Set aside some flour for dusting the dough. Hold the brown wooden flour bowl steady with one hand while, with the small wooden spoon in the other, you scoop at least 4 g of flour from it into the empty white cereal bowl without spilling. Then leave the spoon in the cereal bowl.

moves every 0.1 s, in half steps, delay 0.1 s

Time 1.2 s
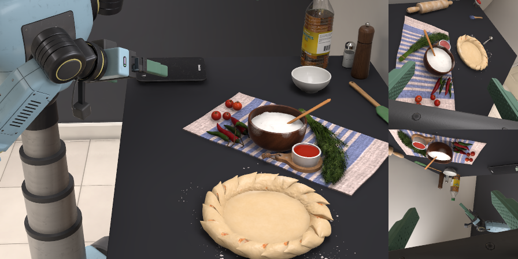C531 R470630506553550569415532542110e388655464 L530632627535554423427464442110e442607700

hold
L500500498
R500500500 L501504494504502501500
L500512486509506505500e522496497
L501518476515510508500e540494495
L504524469519512509500e552494493
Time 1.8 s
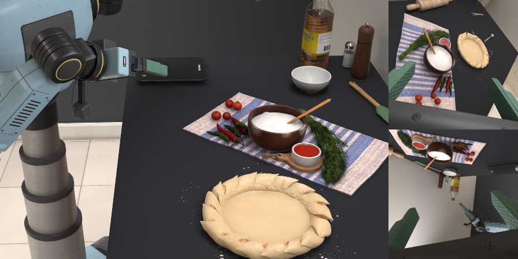C531 R470631506553550569415532542110e388655464 L530634625531558424426465443110e447606700

L505532463524512511500e563492487
L506538459530514512500e573494484
L508544455532512512500e584498477
L512548454534510510500e589508472
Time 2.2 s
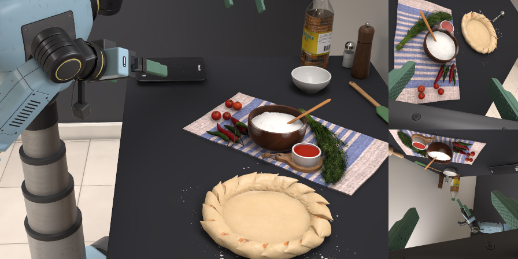C531 R470630506553550569415532542110e388655464 L531641617518574435423470444110e463605696

L516550455535508507500e594516465
L522552455535502505500e595524459
L528554454531496504500e594540453
L532552453526490500500
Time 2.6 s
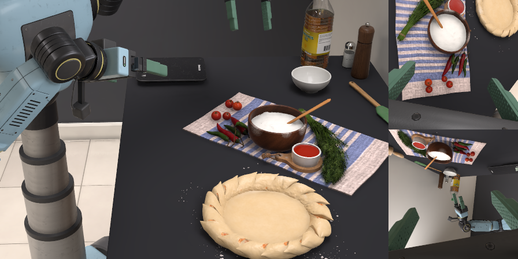C531 R470630506553550569415532542110e388655464 L534651608511588453422479441110e479608690

L534550455522484497500
L535550457518476496500
L535548461512470496500
Re500500500 L534546469505466495500e542578452
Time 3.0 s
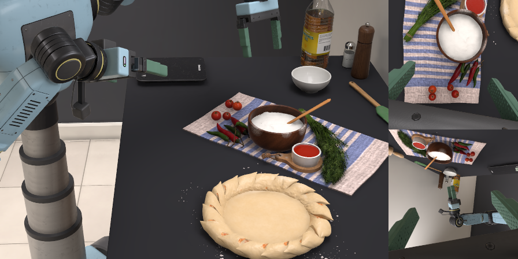C531 R470630506553550569415532542110e388655464 L542663598516594471429490430110e497623679

L531546478503462495500e529584458
L526548486502460498500e520584457
L525540491500460498500e510576466
L518542500498460500500e502570469
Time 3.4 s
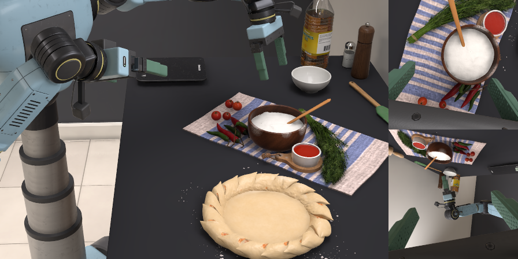C531 R470631506553550569415532542110e388655464 L549674593526595480455494411110e504645667

L513538504498464500500e495564476
L509532509498470500500e493550481
L507524509500476500500e494538485
L505518505500482502500e496526488
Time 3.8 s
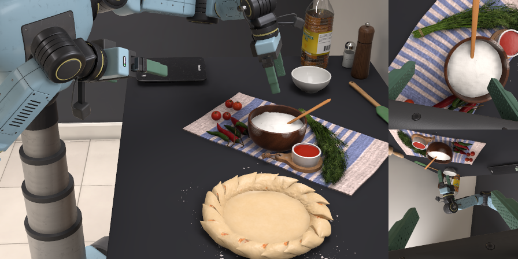C531 R470630506553550569415532542110e388655464 L552681594529594485478492403110e504654664

L502510502e497514494
L500502502500498500500
hold
hold
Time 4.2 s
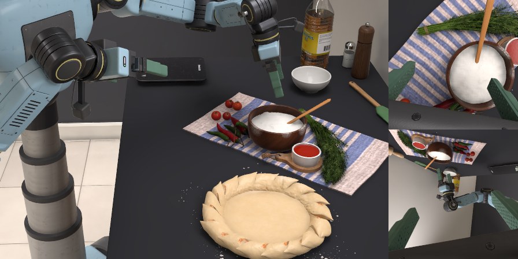C531 R470630506553550569415532542110e388655464 L553683595530595488486492401110e503658662

hold
L500516498500500500460
L500532498500500500460
L500548500500500500460
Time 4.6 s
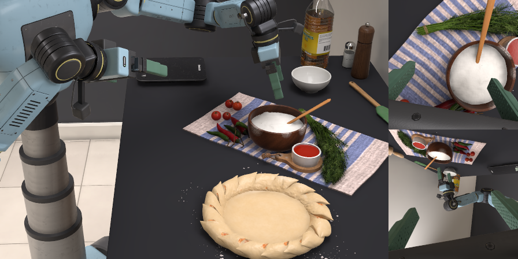C531 R470630506553550569415532542110e388655464 L553687594530595488486492401096e502659663

L502554500500500500460
L502554500500500500460
L500546500500500500463
L498534500
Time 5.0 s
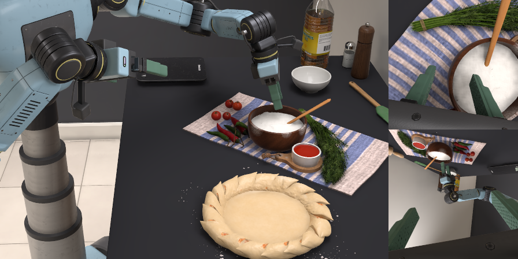C531 R470630506553550569415532542110e388655464 L553698594530595488486492401038e500662664

L500524500
L500514500
hold
hold
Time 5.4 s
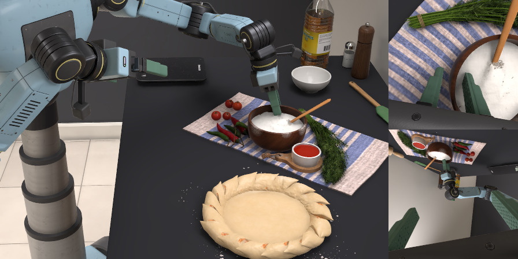C531 R470630506553550569415532542110e388655464 L553701594530595488486492401030e499664664

L500498500500500498470
hold
hold
hold
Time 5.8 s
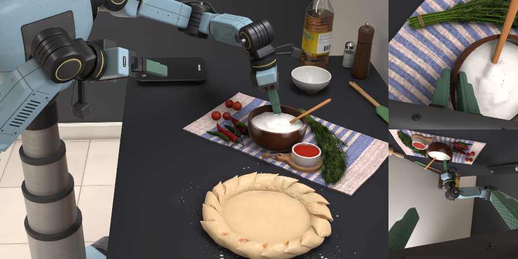C531 R470630506553550569415532542110e388655464 L553701594531594488486492401007e499664664

hold
hold
hold
hold
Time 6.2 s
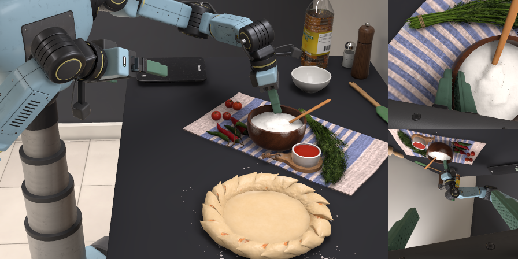C531 R470630506553550569415532542110e388655464 L553701594531594488486492401006e499664664

hold
hold
hold
R504512516492498499495 L500486498
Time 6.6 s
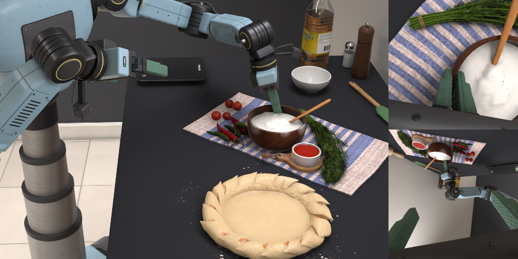C531 R471630506553550569415532542110e388655464 L553701594531594488486492401006e499664664

R509526535482496500485 L500470498
R515538552474494502500 L497450494498502500500
R519548562468492500490 L488438489496504501500
R519556566466492501500 L468444470494516501500
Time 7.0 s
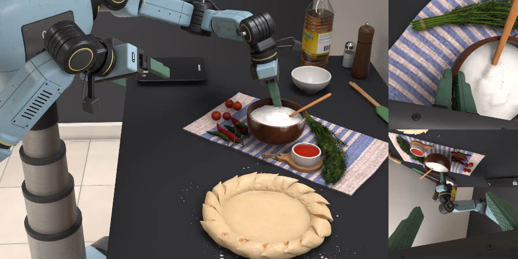C531 R473637515550560562414537534088e391654465 L552694594530595489485493401006e500662663

R519556564466494501490 L449458452496526501500
R518558560466492501500 L437478440498532500500e508516473
R520560556466492501491 L435492436498534500500
R522562556466492501500 L433498436496534501500
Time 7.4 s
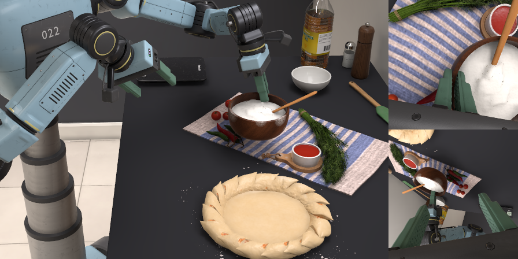C531 R478652530546576545412544515066e402651470 L539688581526595482462493408006e503663657

R521564554466492501490 L433496436496534501500
R523568549466492501500 L431500437496534503500e512506468
R522570543464492501490 L435508440496534503500e510504470
R523572535466492499500 L451526454496526501500e499516478
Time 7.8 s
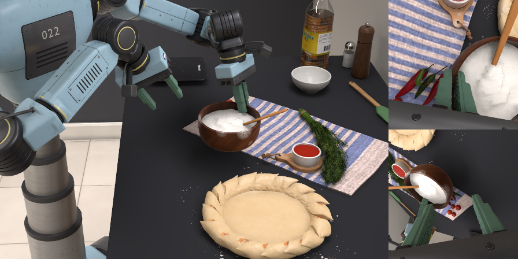C531 R483665540544585529411546500049e410650476 L526688569522595476442493419006e505665651

R522574531467492498493 L466542470496516501500e490522489
R519568522470494500500 L482548486498508502500e488518502
R516560514474496500497 L493542495
R513546504480496501500 L498532498
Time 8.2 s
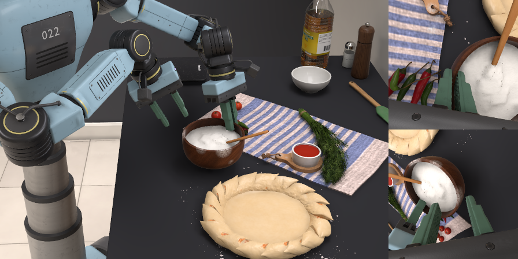C531 R488682546543590507412544483036e419650486 L520699564519595474433493426006e504670649

R508532501486496500500 L498520500
R504516499 L500510500
hold
hold
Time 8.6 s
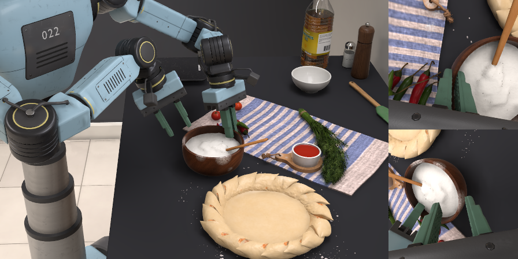C531 R489686546543590502412543478036e420651487 L520702564519595473433492426006e503671649

hold
hold
hold
hold
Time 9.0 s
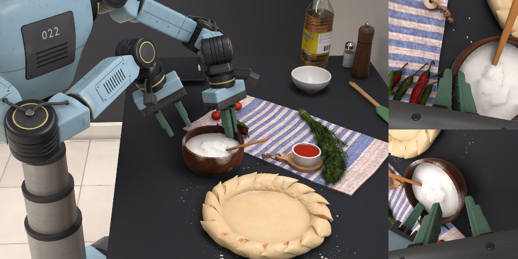C531 R489686546543590503412543478036e420651487 L520702564519595473433492426006e503671650

hold
hold
hold
hold
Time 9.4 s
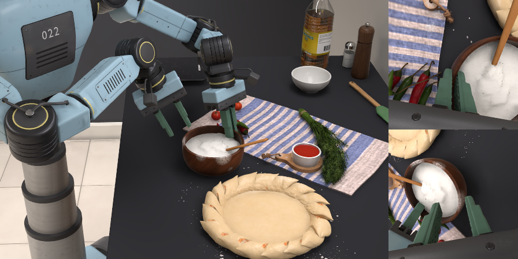C531 R489686546543590503412543478036e420651487 L520702564519595473433492426006e503671649

hold
hold
hold
hold
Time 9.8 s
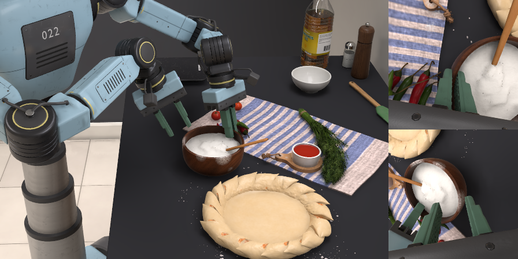C531 R489686546543590503412543478036e420651487 L520702564519595473433492426006e503671649

hold
hold
hold
hold
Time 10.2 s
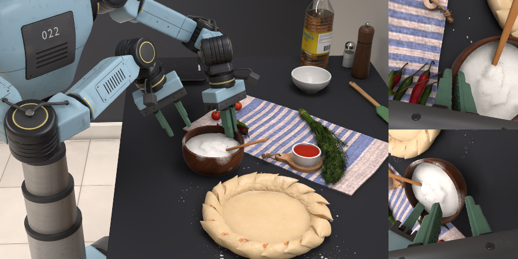C531 R489686546543590503412543478036e420651487 L520702564519595473433492426006e503671649

hold
hold
hold
hold
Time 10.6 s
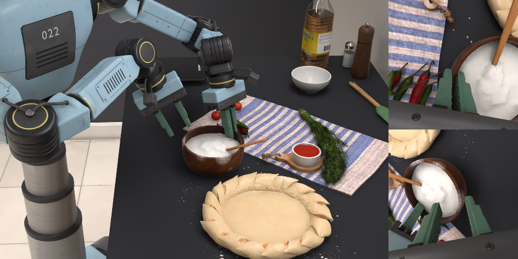C531 R489686546543590503412543478036e420651487 L520702564519595473433492426006e503671649

hold
hold
hold
hold
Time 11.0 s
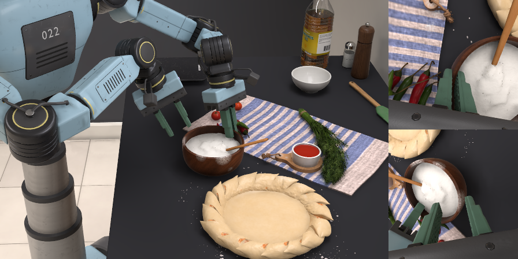C531 R489686546543590503412543478036e420651487 L520702564519595473433492426006e503671649

hold
hold
hold
hold
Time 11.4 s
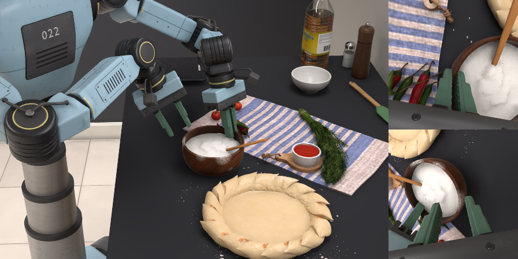C531 R489686546543590503412543478036e420651487 L520702564519595473433492426006e503671649

hold
hold
hold
hold
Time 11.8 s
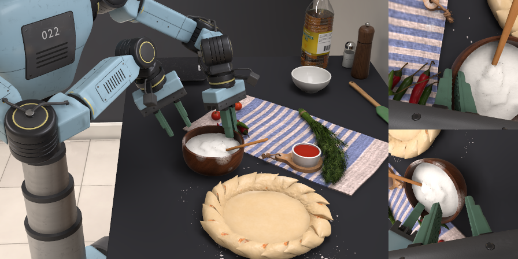C531 R489686546543590503412543478036e420651487 L520702564519595473433492426006e503671649

hold
hold
hold
hold
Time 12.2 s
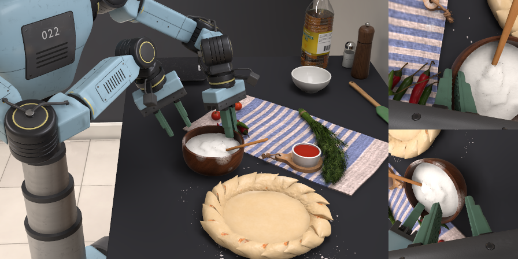C531 R489686546543590503412543478036e420651487 L520702564519595473433492426006e503671649

hold
hold
hold
hold
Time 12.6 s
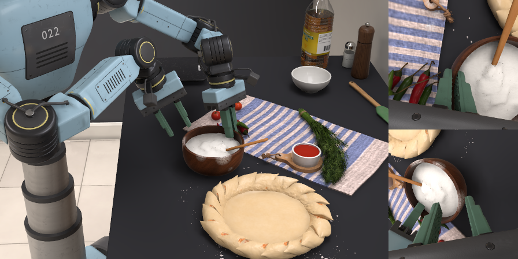C531 R489686546543590503412543478036e420651487 L520702564519595473433492426006e503671649

L500502500500500500524
hold
hold
hold
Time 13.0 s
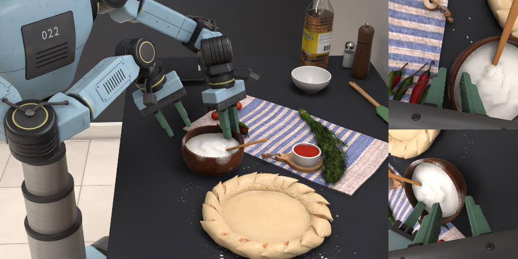C531 R489686546543590503412543478036e420651487 L520702564519595473433492426030e503671649

hold
L500480498
L499454496500500500504
R502510500 L504426485500492498500
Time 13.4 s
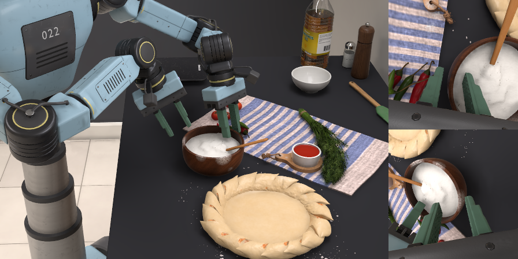C531 R489686546543590503412543478036e420651487 L520699563519595473433492426030e503670649

R506522501500500500497 L509408475499484492507e535466449
R508534501 L516406455499480490500e545448433
R510542501 L522420438501480490504e546440421
R510544501 L528454426501480490500e537442418
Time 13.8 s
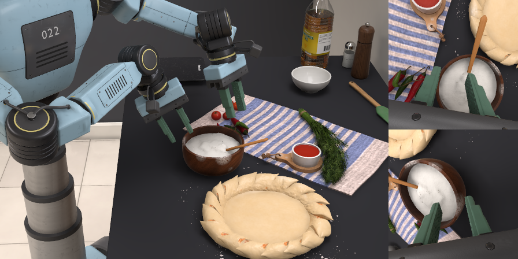C531 R491693547543590502412543478036e420654488 L523678554528593476444496417042e513660634

R506540501 L533488417500478488500e526452422
R504528501 L528522438499482490500e509480446
R500520500 L519542465499488492500e498504474
R500512502 L511536488499492496500e495514493
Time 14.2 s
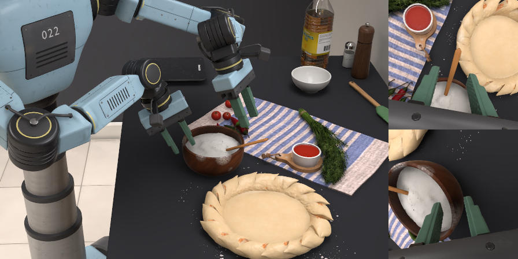C531 R492700547543590503412543478033e419657490 L529681541538591481455500411042e516654622

L504516497498496498503
L502502498498500498500
R500500498500500500497
hold
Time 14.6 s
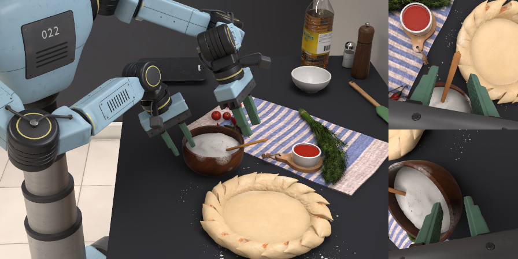C531 R492701547543590503412543478030e419657490 L530683540539590481457500410045e516655622

R500500500500500500497
hold
R500500500500500500497
hold
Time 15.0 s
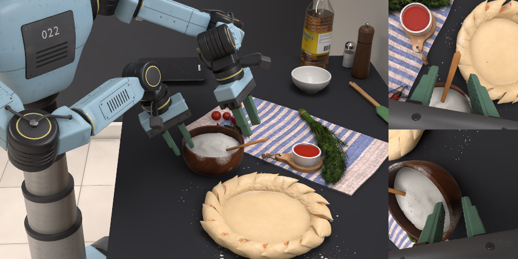C531 R492701547543590503412543478024e419657490 L530683540539590481456500410045e515655622

R500500500500500500497
hold
R500500500500500500497
hold
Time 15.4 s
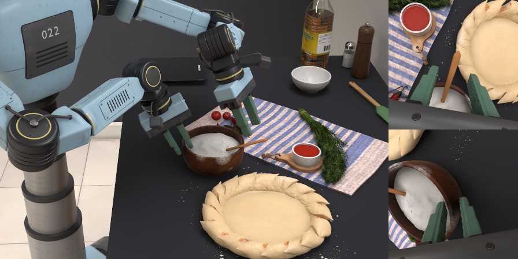C531 R492701547543590503412543478018e419657490 L530683540539590481456500410045e515655622

R500500500500500500497
hold
R498500500500500502497
hold
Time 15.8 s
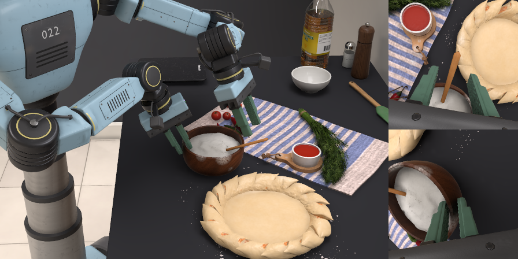C531 R492701547543590503412543478013e419657490 L530683540539590481456500410045e515655622

R498500500500500500497
hold
R500500500
hold
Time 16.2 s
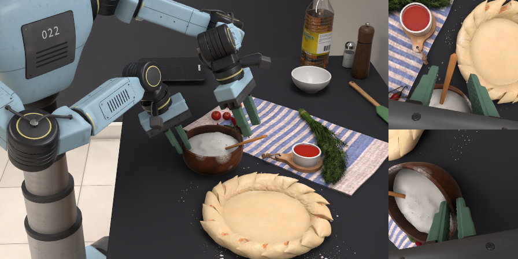C531 R492701547543590503412542479012e419657490 L530683540539590481456500410045e515655622

hold
hold
hold
hold
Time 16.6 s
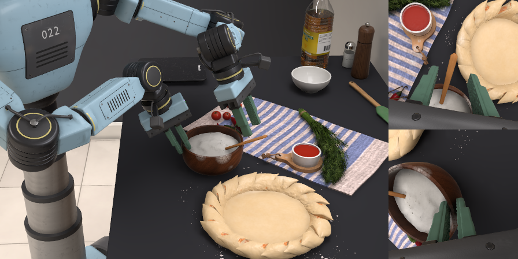C531 R492701547542590503412542479012e419657490 L530683540539590481456500410045e515655622

hold
hold
hold
hold
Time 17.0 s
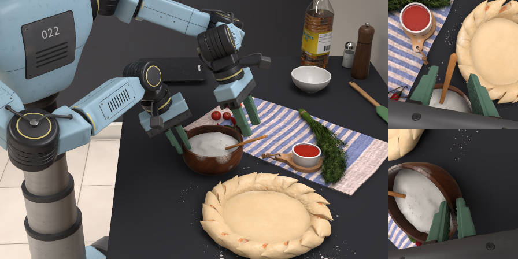C531 R492701547542590503412542479012e419657490 L530683540539590481456500410045e515655622

hold
hold
hold
hold
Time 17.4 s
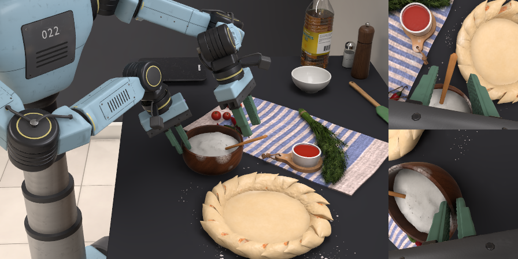C531 R492701547542590503412542479012e419657490 L530683540539590481456500410045e515655622

hold
hold
hold
hold
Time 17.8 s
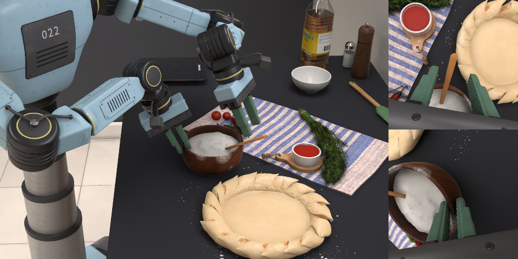C531 R492701547542590503412542479012e419657490 L530683540539590481456500410045e515655622

hold
hold
hold
hold
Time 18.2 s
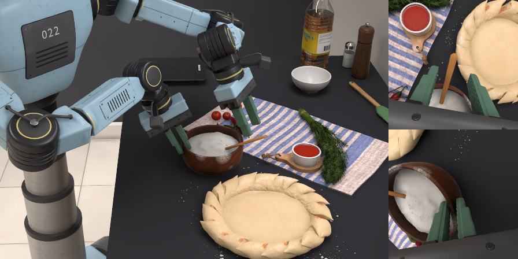C531 R492701547542590503412542479012e419657490 L530683540539590481456500410045e515655622

hold
hold
hold
hold
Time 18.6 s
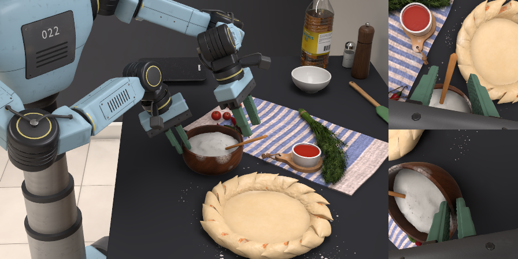C531 R492701547542590503412542479012e419657490 L530683540539590481456500410045e515655622

hold
hold
hold
hold
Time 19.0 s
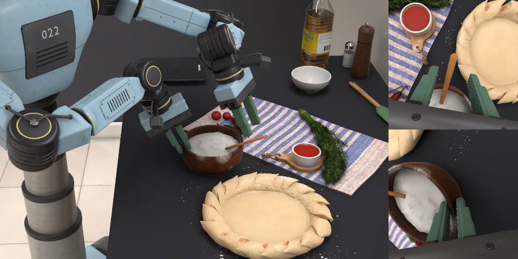C531 R492701547542590503412542479012e419657490 L530683540539590481456500410045e515655622

hold
hold
hold
hold
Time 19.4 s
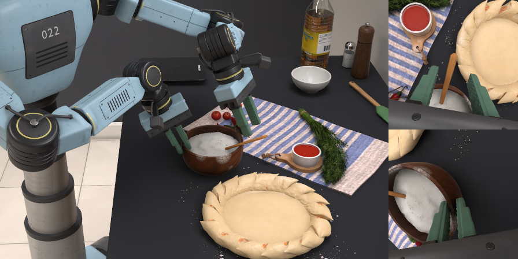C531 R492701547542590503412542479012e419657490 L530683540539590481456500410045e515655622

hold
hold
hold
hold
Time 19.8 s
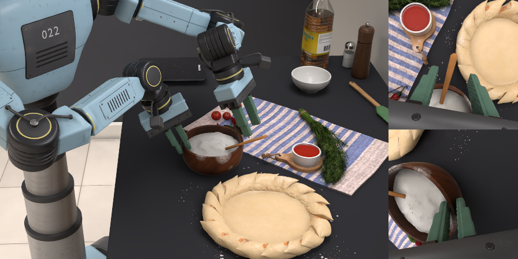C531 R492701547542590503412542479012e419657490 L530683540539590481456500410045e515655622

hold
hold
hold
L502510500500500500497
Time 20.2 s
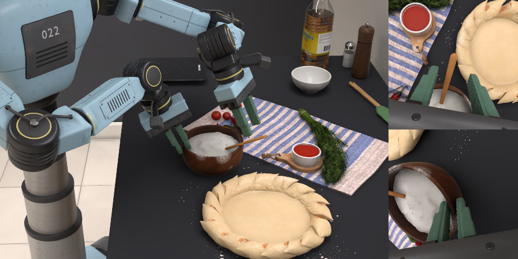C531 R492701547542590503412542479012e419657490 L530683540539590481456500410045e515655622

L504520499
L510530499500502500496
L514536498500502500493
L512536496500502500500
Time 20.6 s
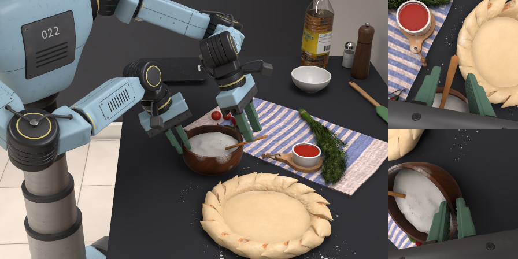C531 R492701547542590503412542479012e419657490 L532689540538590481456500410035e515657623

L510530497
L508522497
L506516497
hold
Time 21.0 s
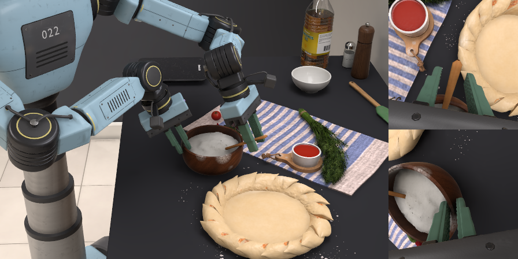C531 R492701547542590503412542479012e419657490 L533694539538590481455500411035e514659623

L500502498500502500500
L500500498500502500465
hold
hold
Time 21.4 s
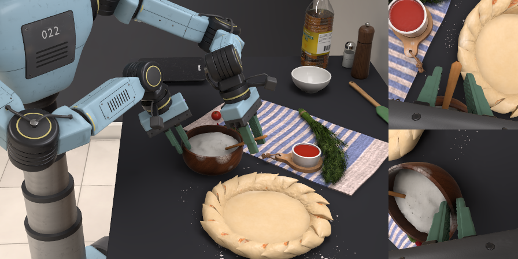C531 R492701547542590503412542479012e419657490 L534695539538590480454500411020e514659623

hold
hold
hold
hold
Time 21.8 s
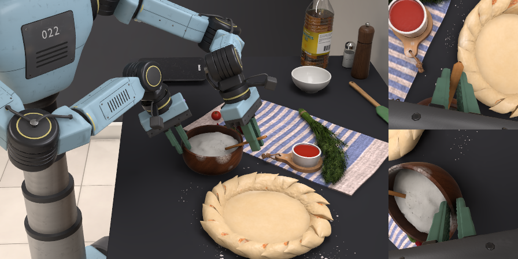C531 R492701547542590503412542479012e419657490 L534694539538590480454500411012e514659623

hold
hold
hold
L500500500503500504500
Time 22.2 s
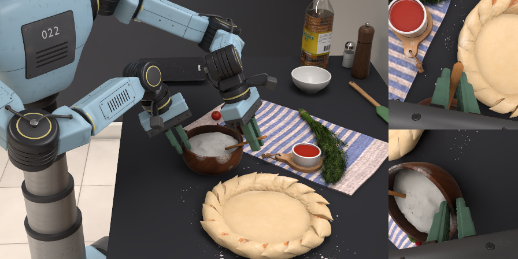C531 R492701547543590503412542479012e419657490 L534694539538590480454500411012e514659623

L500500498505500509500
L499502496506500515500
L499502496508500517500
L499502496511500519500
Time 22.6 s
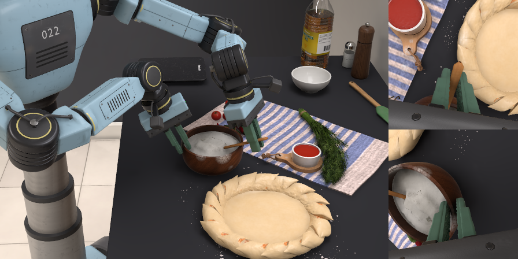C531 R492701547543590503412542478012e419657490 L534695538530594485454500411012e514659620

L499502496509500519500
L502504498509500519500
L502504498509500519500
L502506498511500519500
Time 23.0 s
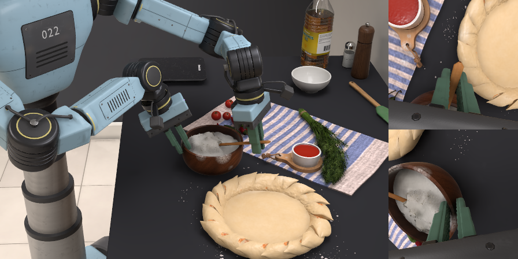C531 R492701547542590503412542478012e419657490 L534696538515598491454499411012e514657614

L502508498510500517500
L501508496508502517500
L499508496508502517500
L497504496510504517500
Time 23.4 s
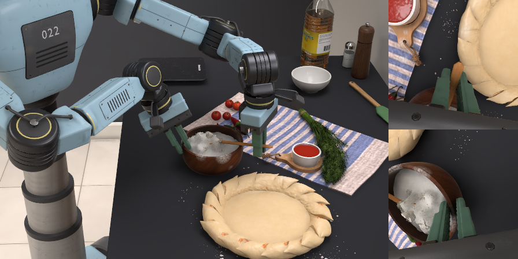C531 R492701547542590503412542478012e419657490 L534698537502600499453500411012e514656608

L497500494510506517500e500482470
L499494490508508513500
L500490486505510509500e500478472
L502490488503508506500e501480478
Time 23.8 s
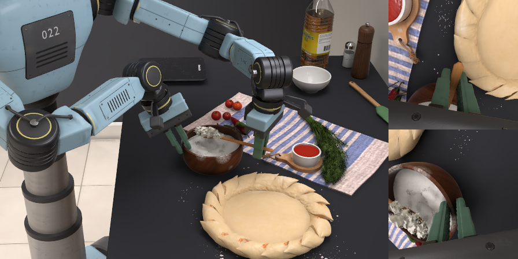C531 R492701547543590503412542478012e419657490 L534697535492600505448500414012e514652602

L503492490500506502500
L501496494500504500500
hold
hold
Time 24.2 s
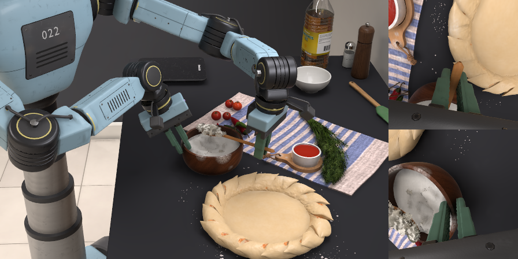C531 R492701547542590503412542478012e419657490 L534696533491599506445500416012e514650600

hold
hold
hold
hold
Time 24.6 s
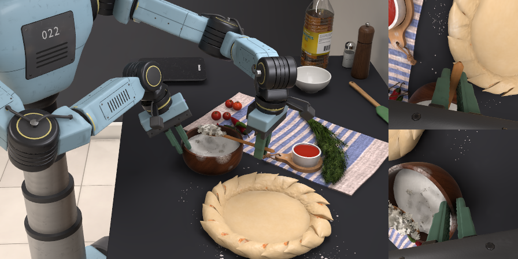C531 R492701547543590503412542478012e419657490 L534696533491599506445500416012e514650600

hold
hold
L505500507500502500500
L512500513500506500500
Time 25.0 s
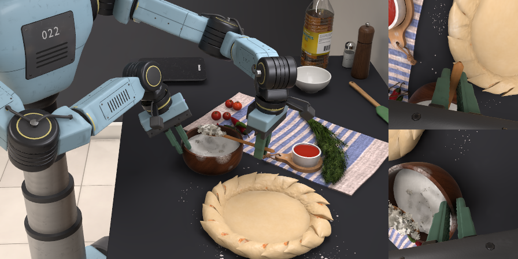C531 R492701547543590503412542478012e419657490 L535696534491599506445500416012e514650600

L519500520500510500500
L524498527500514500500
L529498536500518500500
L534500542500520500500
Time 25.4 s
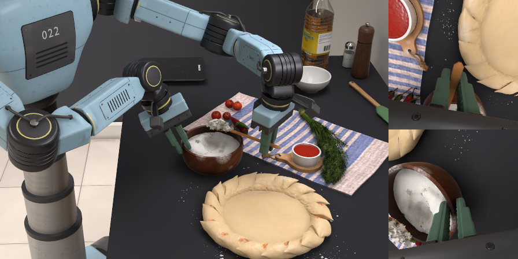C531 R492701547543590503412542478012e419657490 L540696540492599507437500423012e515649604

L537500549500524500500
L542500557500526500500
L543500561500526500500
L543500563500528500500
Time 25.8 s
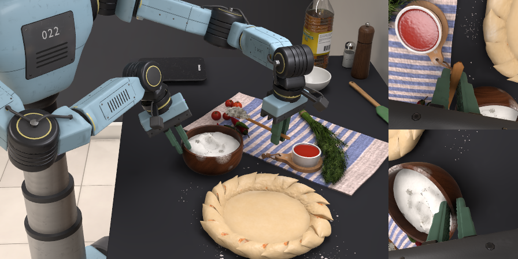C531 R492701547542590503412542478012e419657490 L548696550493599508425500434012e517648611

L539500563500528500500
L537500564500526500500
L537502564500526500500
L537502564500526502500
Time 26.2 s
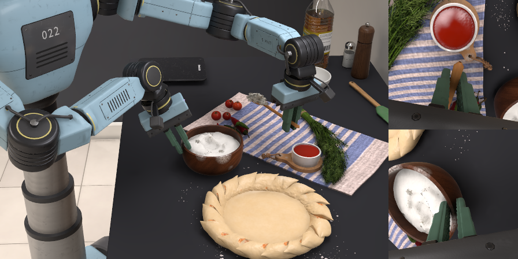C531 R492701547542591503412542478012e419657490 L557696566495599509411500454012e518646623

L535502566502526500500
L533502566500526500500
L533502566500526500500
L533502566500526500500
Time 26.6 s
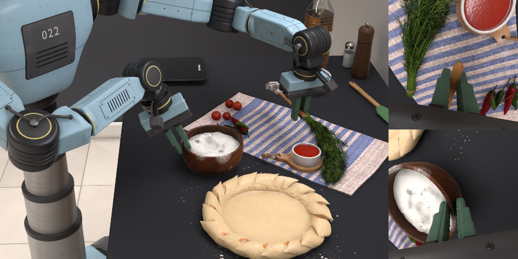C531 R492701547542591503412542478012e419657490 L565697580497599510404500473012e518644632

L531504566500524500500
L531504566500522500500
L532504568500524500500
L529506567500524500500
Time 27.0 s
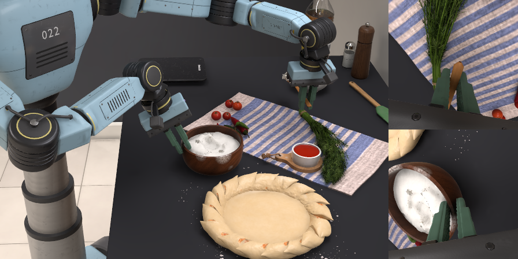C531 R492701547542591503412542478012e419657490 L571697593499599510401500489012e517643638

L527508567500522500500
L528508569500522500500
L526510569502522500500
L521510562498520498500
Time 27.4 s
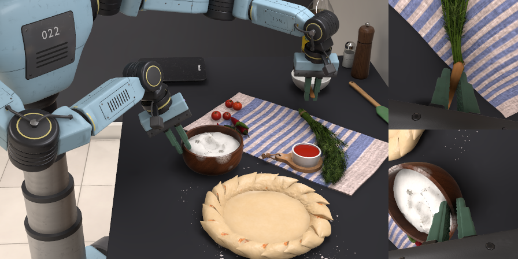C531 R492701547542591503412542478012e419657490 L577699608500599510400499506012e516642645

L511498539485512496500
L502482516473502496500
L498470502467498496500
L498468502465498497500
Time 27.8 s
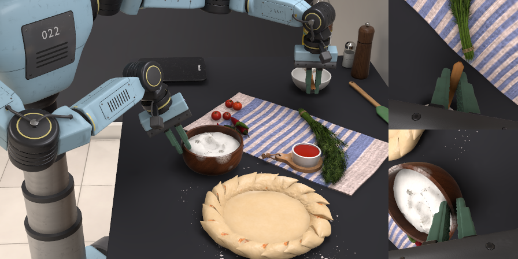C531 R492701547542590503412542478012e419657490 L579697616504600494401504513012e512640656

L499466506465498497500
L499468508465498497500
L499468510465498497500
L502468512465496497500
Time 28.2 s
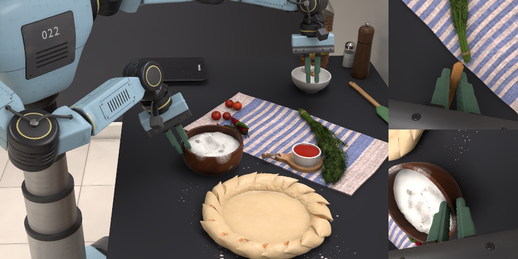C531 R492701547542590503412542478012e419657490 L579689617507594468401510509012e507636666

L502468514467496496500
L500468518467496496500
L501470520466496499500
L501472522466494499500
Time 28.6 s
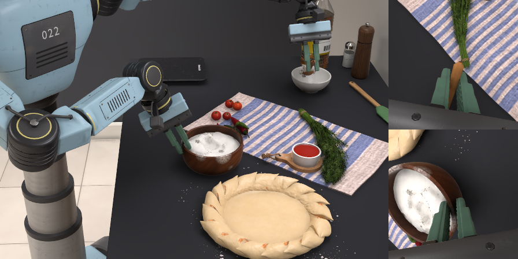C531 R492701547543590503412542478012e419657490 L579683621510583445401514502012e502632673

L503474522467494498500
L503476522467494498500
L501480520471496498500
L500486516480496499500
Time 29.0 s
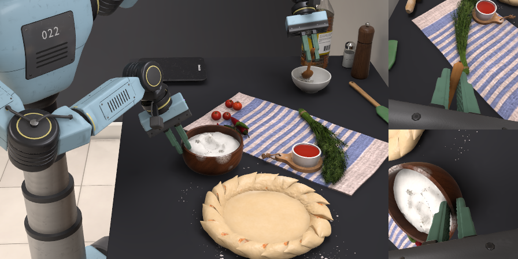C531 R492701547542590503412542478012e419657490 L579678626514568428401515495012e499628677

L501492508
hold
hold
hold
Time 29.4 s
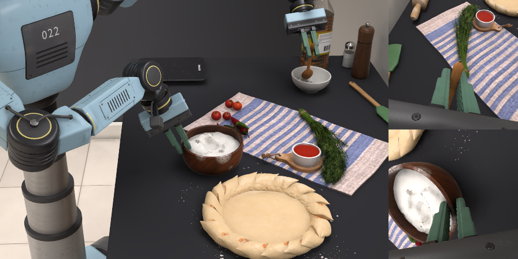C531 R492701547542590503412542478012e419657490 L580677627515565425401515493012e498628678

hold
L500500500498500500500
hold
L500500500500500500500
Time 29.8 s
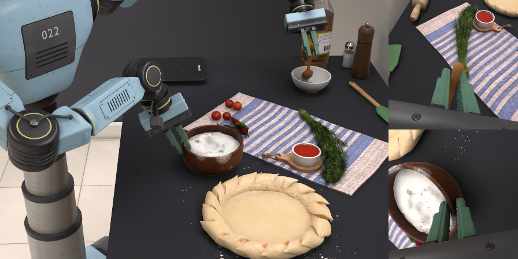C531 R492701547542590503412542478012e419657490 L580677627515564425401514493012e498628678

hold
hold
hold
hold
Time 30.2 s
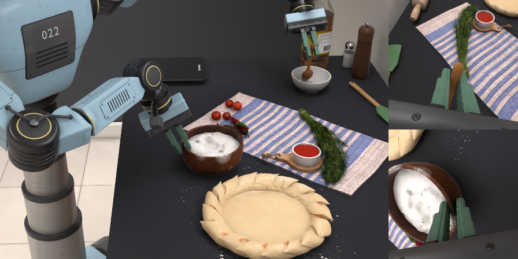C531 R492701547542590503412542478012e419657490 L580677627515564425401514493012e498628678

hold
hold
hold
hold
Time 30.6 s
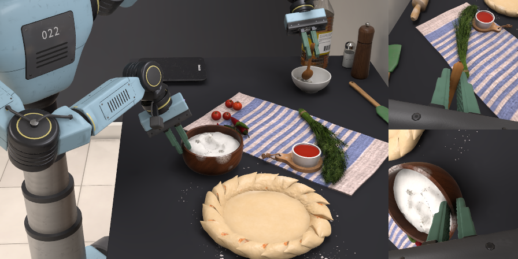C531 R492701547542590503412542478012e419657490 L580677627515564425401514493012e498628678

hold
hold
L499508496508502501500
L499516490516504502500
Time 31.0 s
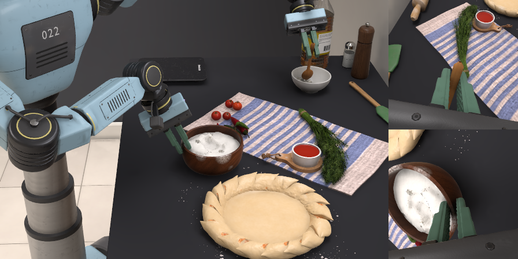C531 R492701547542590503412542478012e419657490 L580677627514566426401514494012e499628677

L500524486525508503500
L502528486529510504500
L502532486533508506500
L502536488533508506500
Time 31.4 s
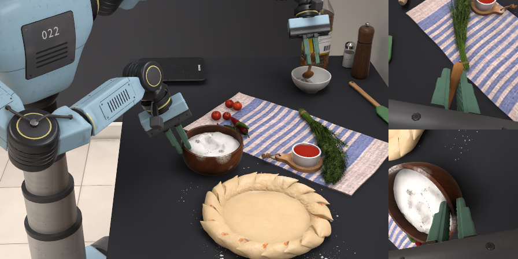C531 R492701547542590503412542478012e419657490 L580682624508578438401512502012e502631674

L505536491533506506500
L505540493533506506500
L503542495533506506500
L504542497533504506500
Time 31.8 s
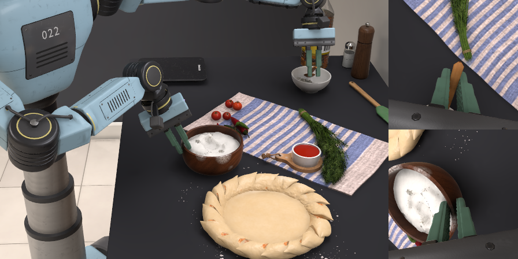C531 R492701547542591503412542478012e419657490 L581692622501593462401505510012e508638663

L506540499531504504500
L506536501525504503500
L505532503518502502500
L503524504514500500500
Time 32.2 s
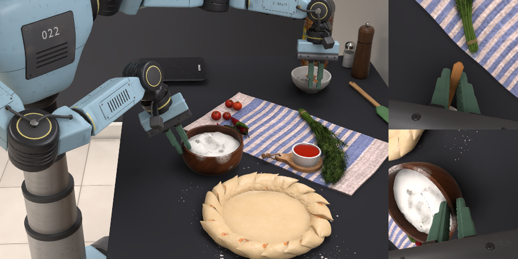C531 R492701547542591503412542478012e419657490 L582700622498598481401501513012e512641656

L500512502
hold
hold
R500500500500500500518 L500500500500500500523
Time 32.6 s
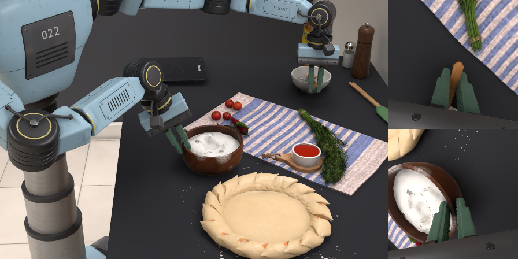C531 R492701547542590503412542478012e419657490 L582701622498599484401500513012e512641655

hold
hold
hold
hold
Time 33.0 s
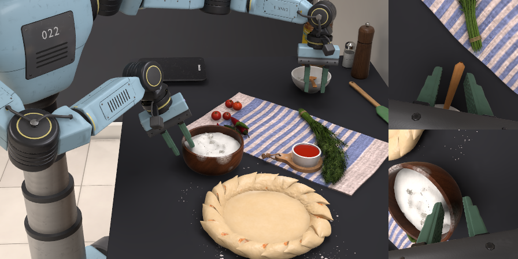C531 R492701547542591503412542478030e419657490 L582701622498599484401500513035e512641655

hold
R496490501 L498488500
R488474500 L494468499
R473456498e494490487 L483446490498494500500
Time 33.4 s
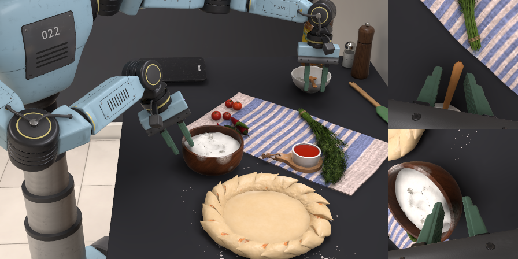C531 R491699547542591503412542478030e419657489 L582700622498599484401500513035e512641655

R457444496 L466432472496486501500
R445440495 L450436458496478501500
R439444494 L440448448496472503500
R437450494 L433462440494470503500
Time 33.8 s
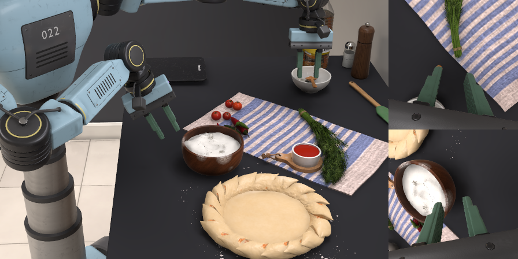C531 R479685546543590503412542479030e416652483 L572685614500598481400500498035e508635664

R432452493 L433472435494470501500
R436460493 L430478433494470501500
R449470495 L430484433492470503500
R467482498 L430492433492470503500
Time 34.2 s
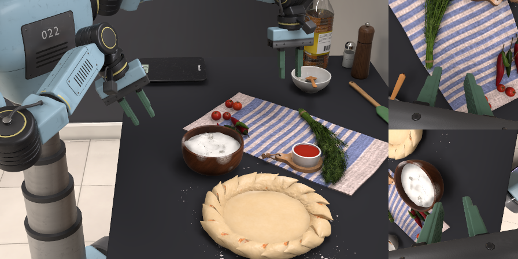C531 R466676544543590503412543479030e413649478 L556680599505597477403499475035e506633669

L430496433494470501500
R498500500 L430498431494470501500
L430502431494470501500
R500500500 L430506431494470503500
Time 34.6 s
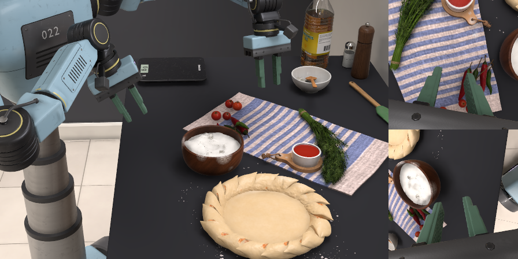C531 R464676544543590503412542479030e413649478 L541679584510596475411497454035e507634667

L430510431494470503500
L432516433494470501500e521518459
L433524435494470501500
L442530443494472501500
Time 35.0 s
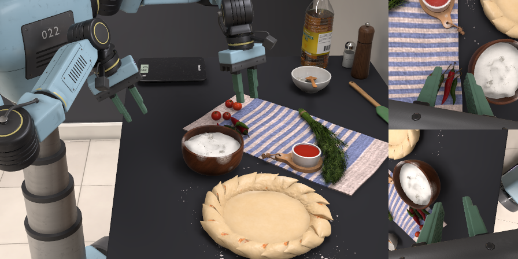C531 R464675544542590503412542479030e413648478 L526682569515595473424494435035e511639658

L460538461494478501500
L479528481496486501500
L491514493
hold
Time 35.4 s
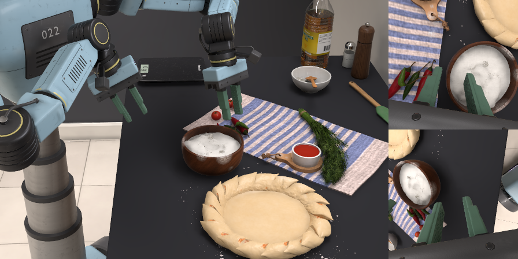C531 R464676544542590503412542479030e413648478 L520688564518595473432492427035e513643653

hold
hold
hold
L500512502
L500524502500500500497
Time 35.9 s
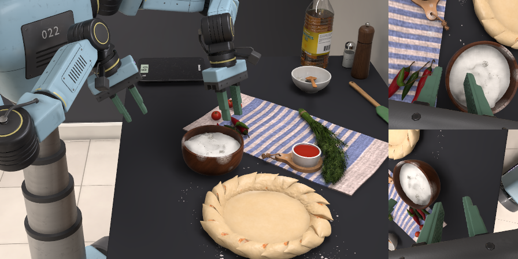C531 R464676544542590503412542479030e413648478 L520688564518595473432492427035e513643653

L498536502
L498542502
L498542500
L500534500
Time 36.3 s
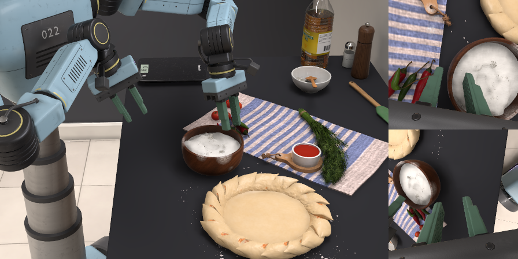C531 R464676544542590503412542479030e413648478 L519698564518595473432492427032e512646654

L500526500
L500518500
L500510500
hold
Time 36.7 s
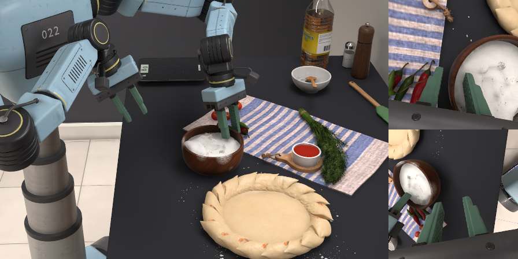C531 R464676544542590503412542479030e413648478 L519702564518595473432492427032e511648654

hold
L500500500500500500469
hold
hold
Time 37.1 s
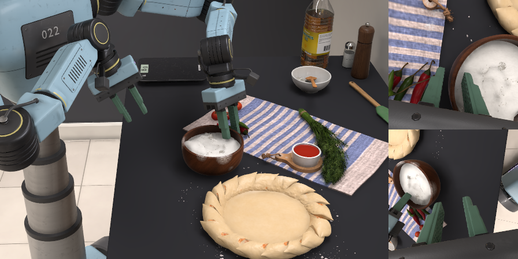C531 R464676544542590503412542479030e413648478 L519702564518595473432492427013e511648654

hold
hold
hold
hold
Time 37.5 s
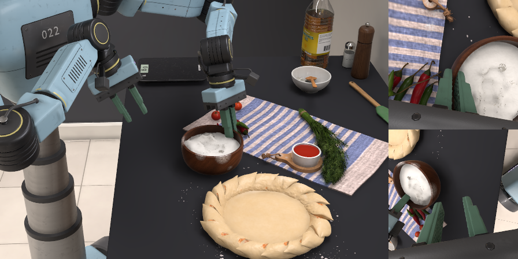C531 R464676544542590503412542479030e413648478 L519702564518595473432492427006e511648654

hold
hold
hold
L498486500
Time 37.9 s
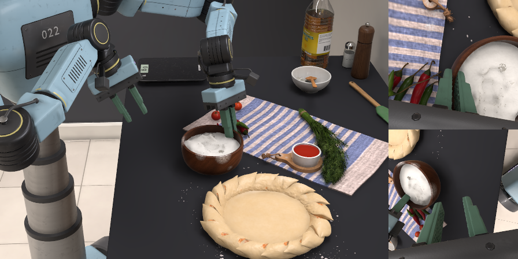C531 R464676544542590503412542479030e413648478 L519702564518595473432492427006e511648654

L500470502
L502450502498498500500
L507436509498494502500
L530440524496484503500
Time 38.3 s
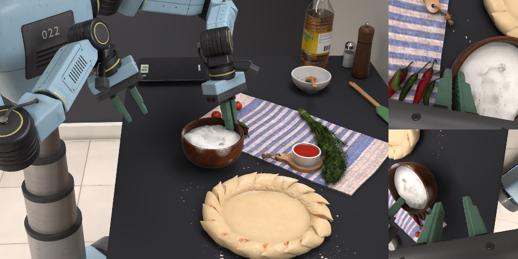C531 R464676544542590503412542479030e413648478 L520693565519595474433493426006e512645654

L550456544496474501500
L562476556498466500500
L564490558498464500500
L567496560498466500500
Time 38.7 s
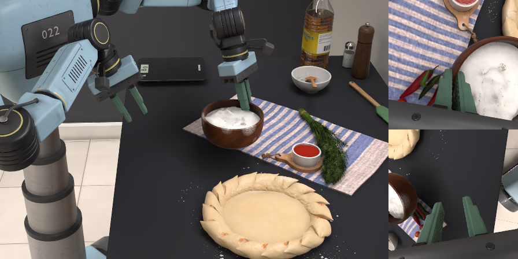C531 R465676544542590503412542479030e413648478 L533688576524595479452493412006e509639662

L569496561498466500500
L567498562498464500500
L562506556498466500500
L551522546498472500500
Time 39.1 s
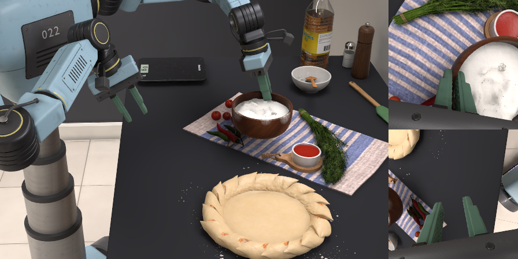C531 R465676544542590503412542479030e413648478 L546688588529595485474493404006e507636667

L535538534498480500500
L517544518
L505540505496498499500
L500532500
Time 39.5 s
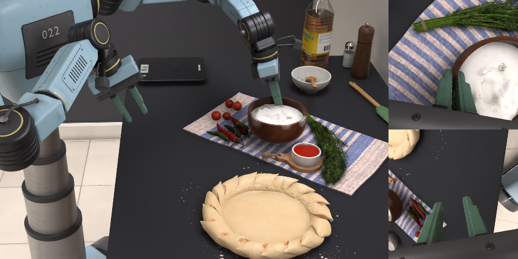C531 R465676544542591503412542479030e413648478 L553698594530595489486493401006e505637668

L498520498498500500500
L498508498
hold
hold
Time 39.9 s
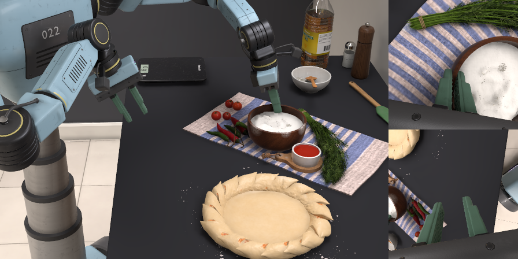C531 R465676544542591503412542479030e413648478 L553701594530595489486493401006e505638668

hold
L500498500496500501500
hold
L500496500498500500524
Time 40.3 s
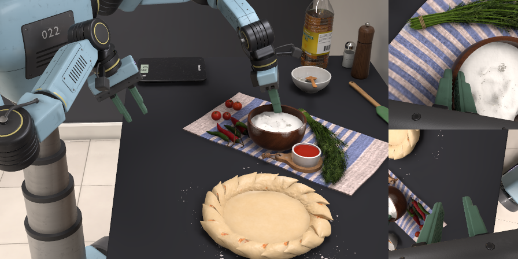C531 R465676544542590503412542479030e413648478 L553701594530595488486492401006e505638668

L500498498
hold
L498504500500500500500
hold
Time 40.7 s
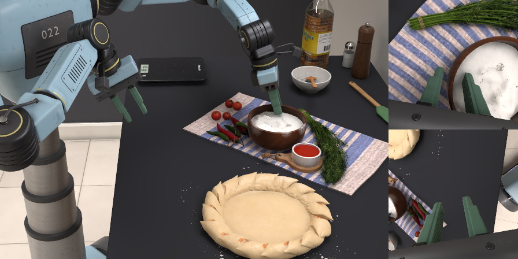C531 R464676544543590503412542479030e413648478 L553701594530595488486491401030e505638668

L496490503
L490468503
L480446505
L471432508
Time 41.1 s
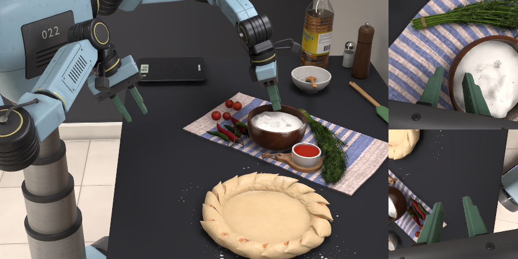C531 R464676544542590503412542479030e413648478 L550695595530595488486492401030e504635670

L463424509
L459426510
L461438509
L467452507
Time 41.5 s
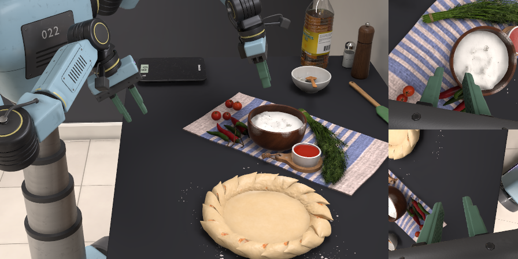C531 R464676544542590503412542479030e413648478 L542679597531594488486492401030e501629675

L478470505
hold
L498500500
hold
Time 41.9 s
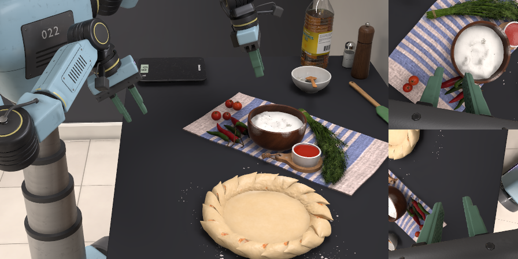C531 R464676544542590503412542479030e413648478 L539675598530595488486492401030e500628676

hold
hold
hold
hold
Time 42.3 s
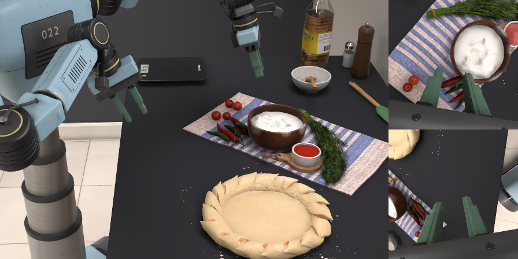C531 R464676544542590503412542479030e413648478 L539675598530595488486492401030e500628676

hold
hold
hold
hold
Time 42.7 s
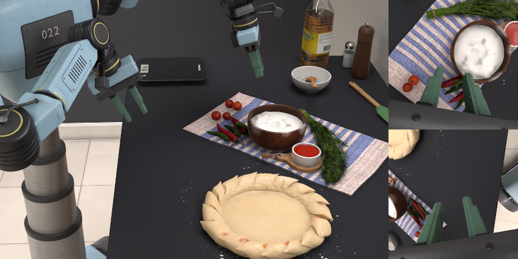C531 R464676544542590503412542479030e413648478 L539675598530595488486492401030e500628676

hold
hold
hold
hold
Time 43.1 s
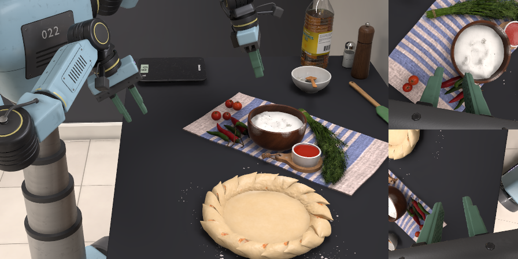C531 R464676544542590503412542479030e413648478 L539675598530595488486492401030e500628676

done
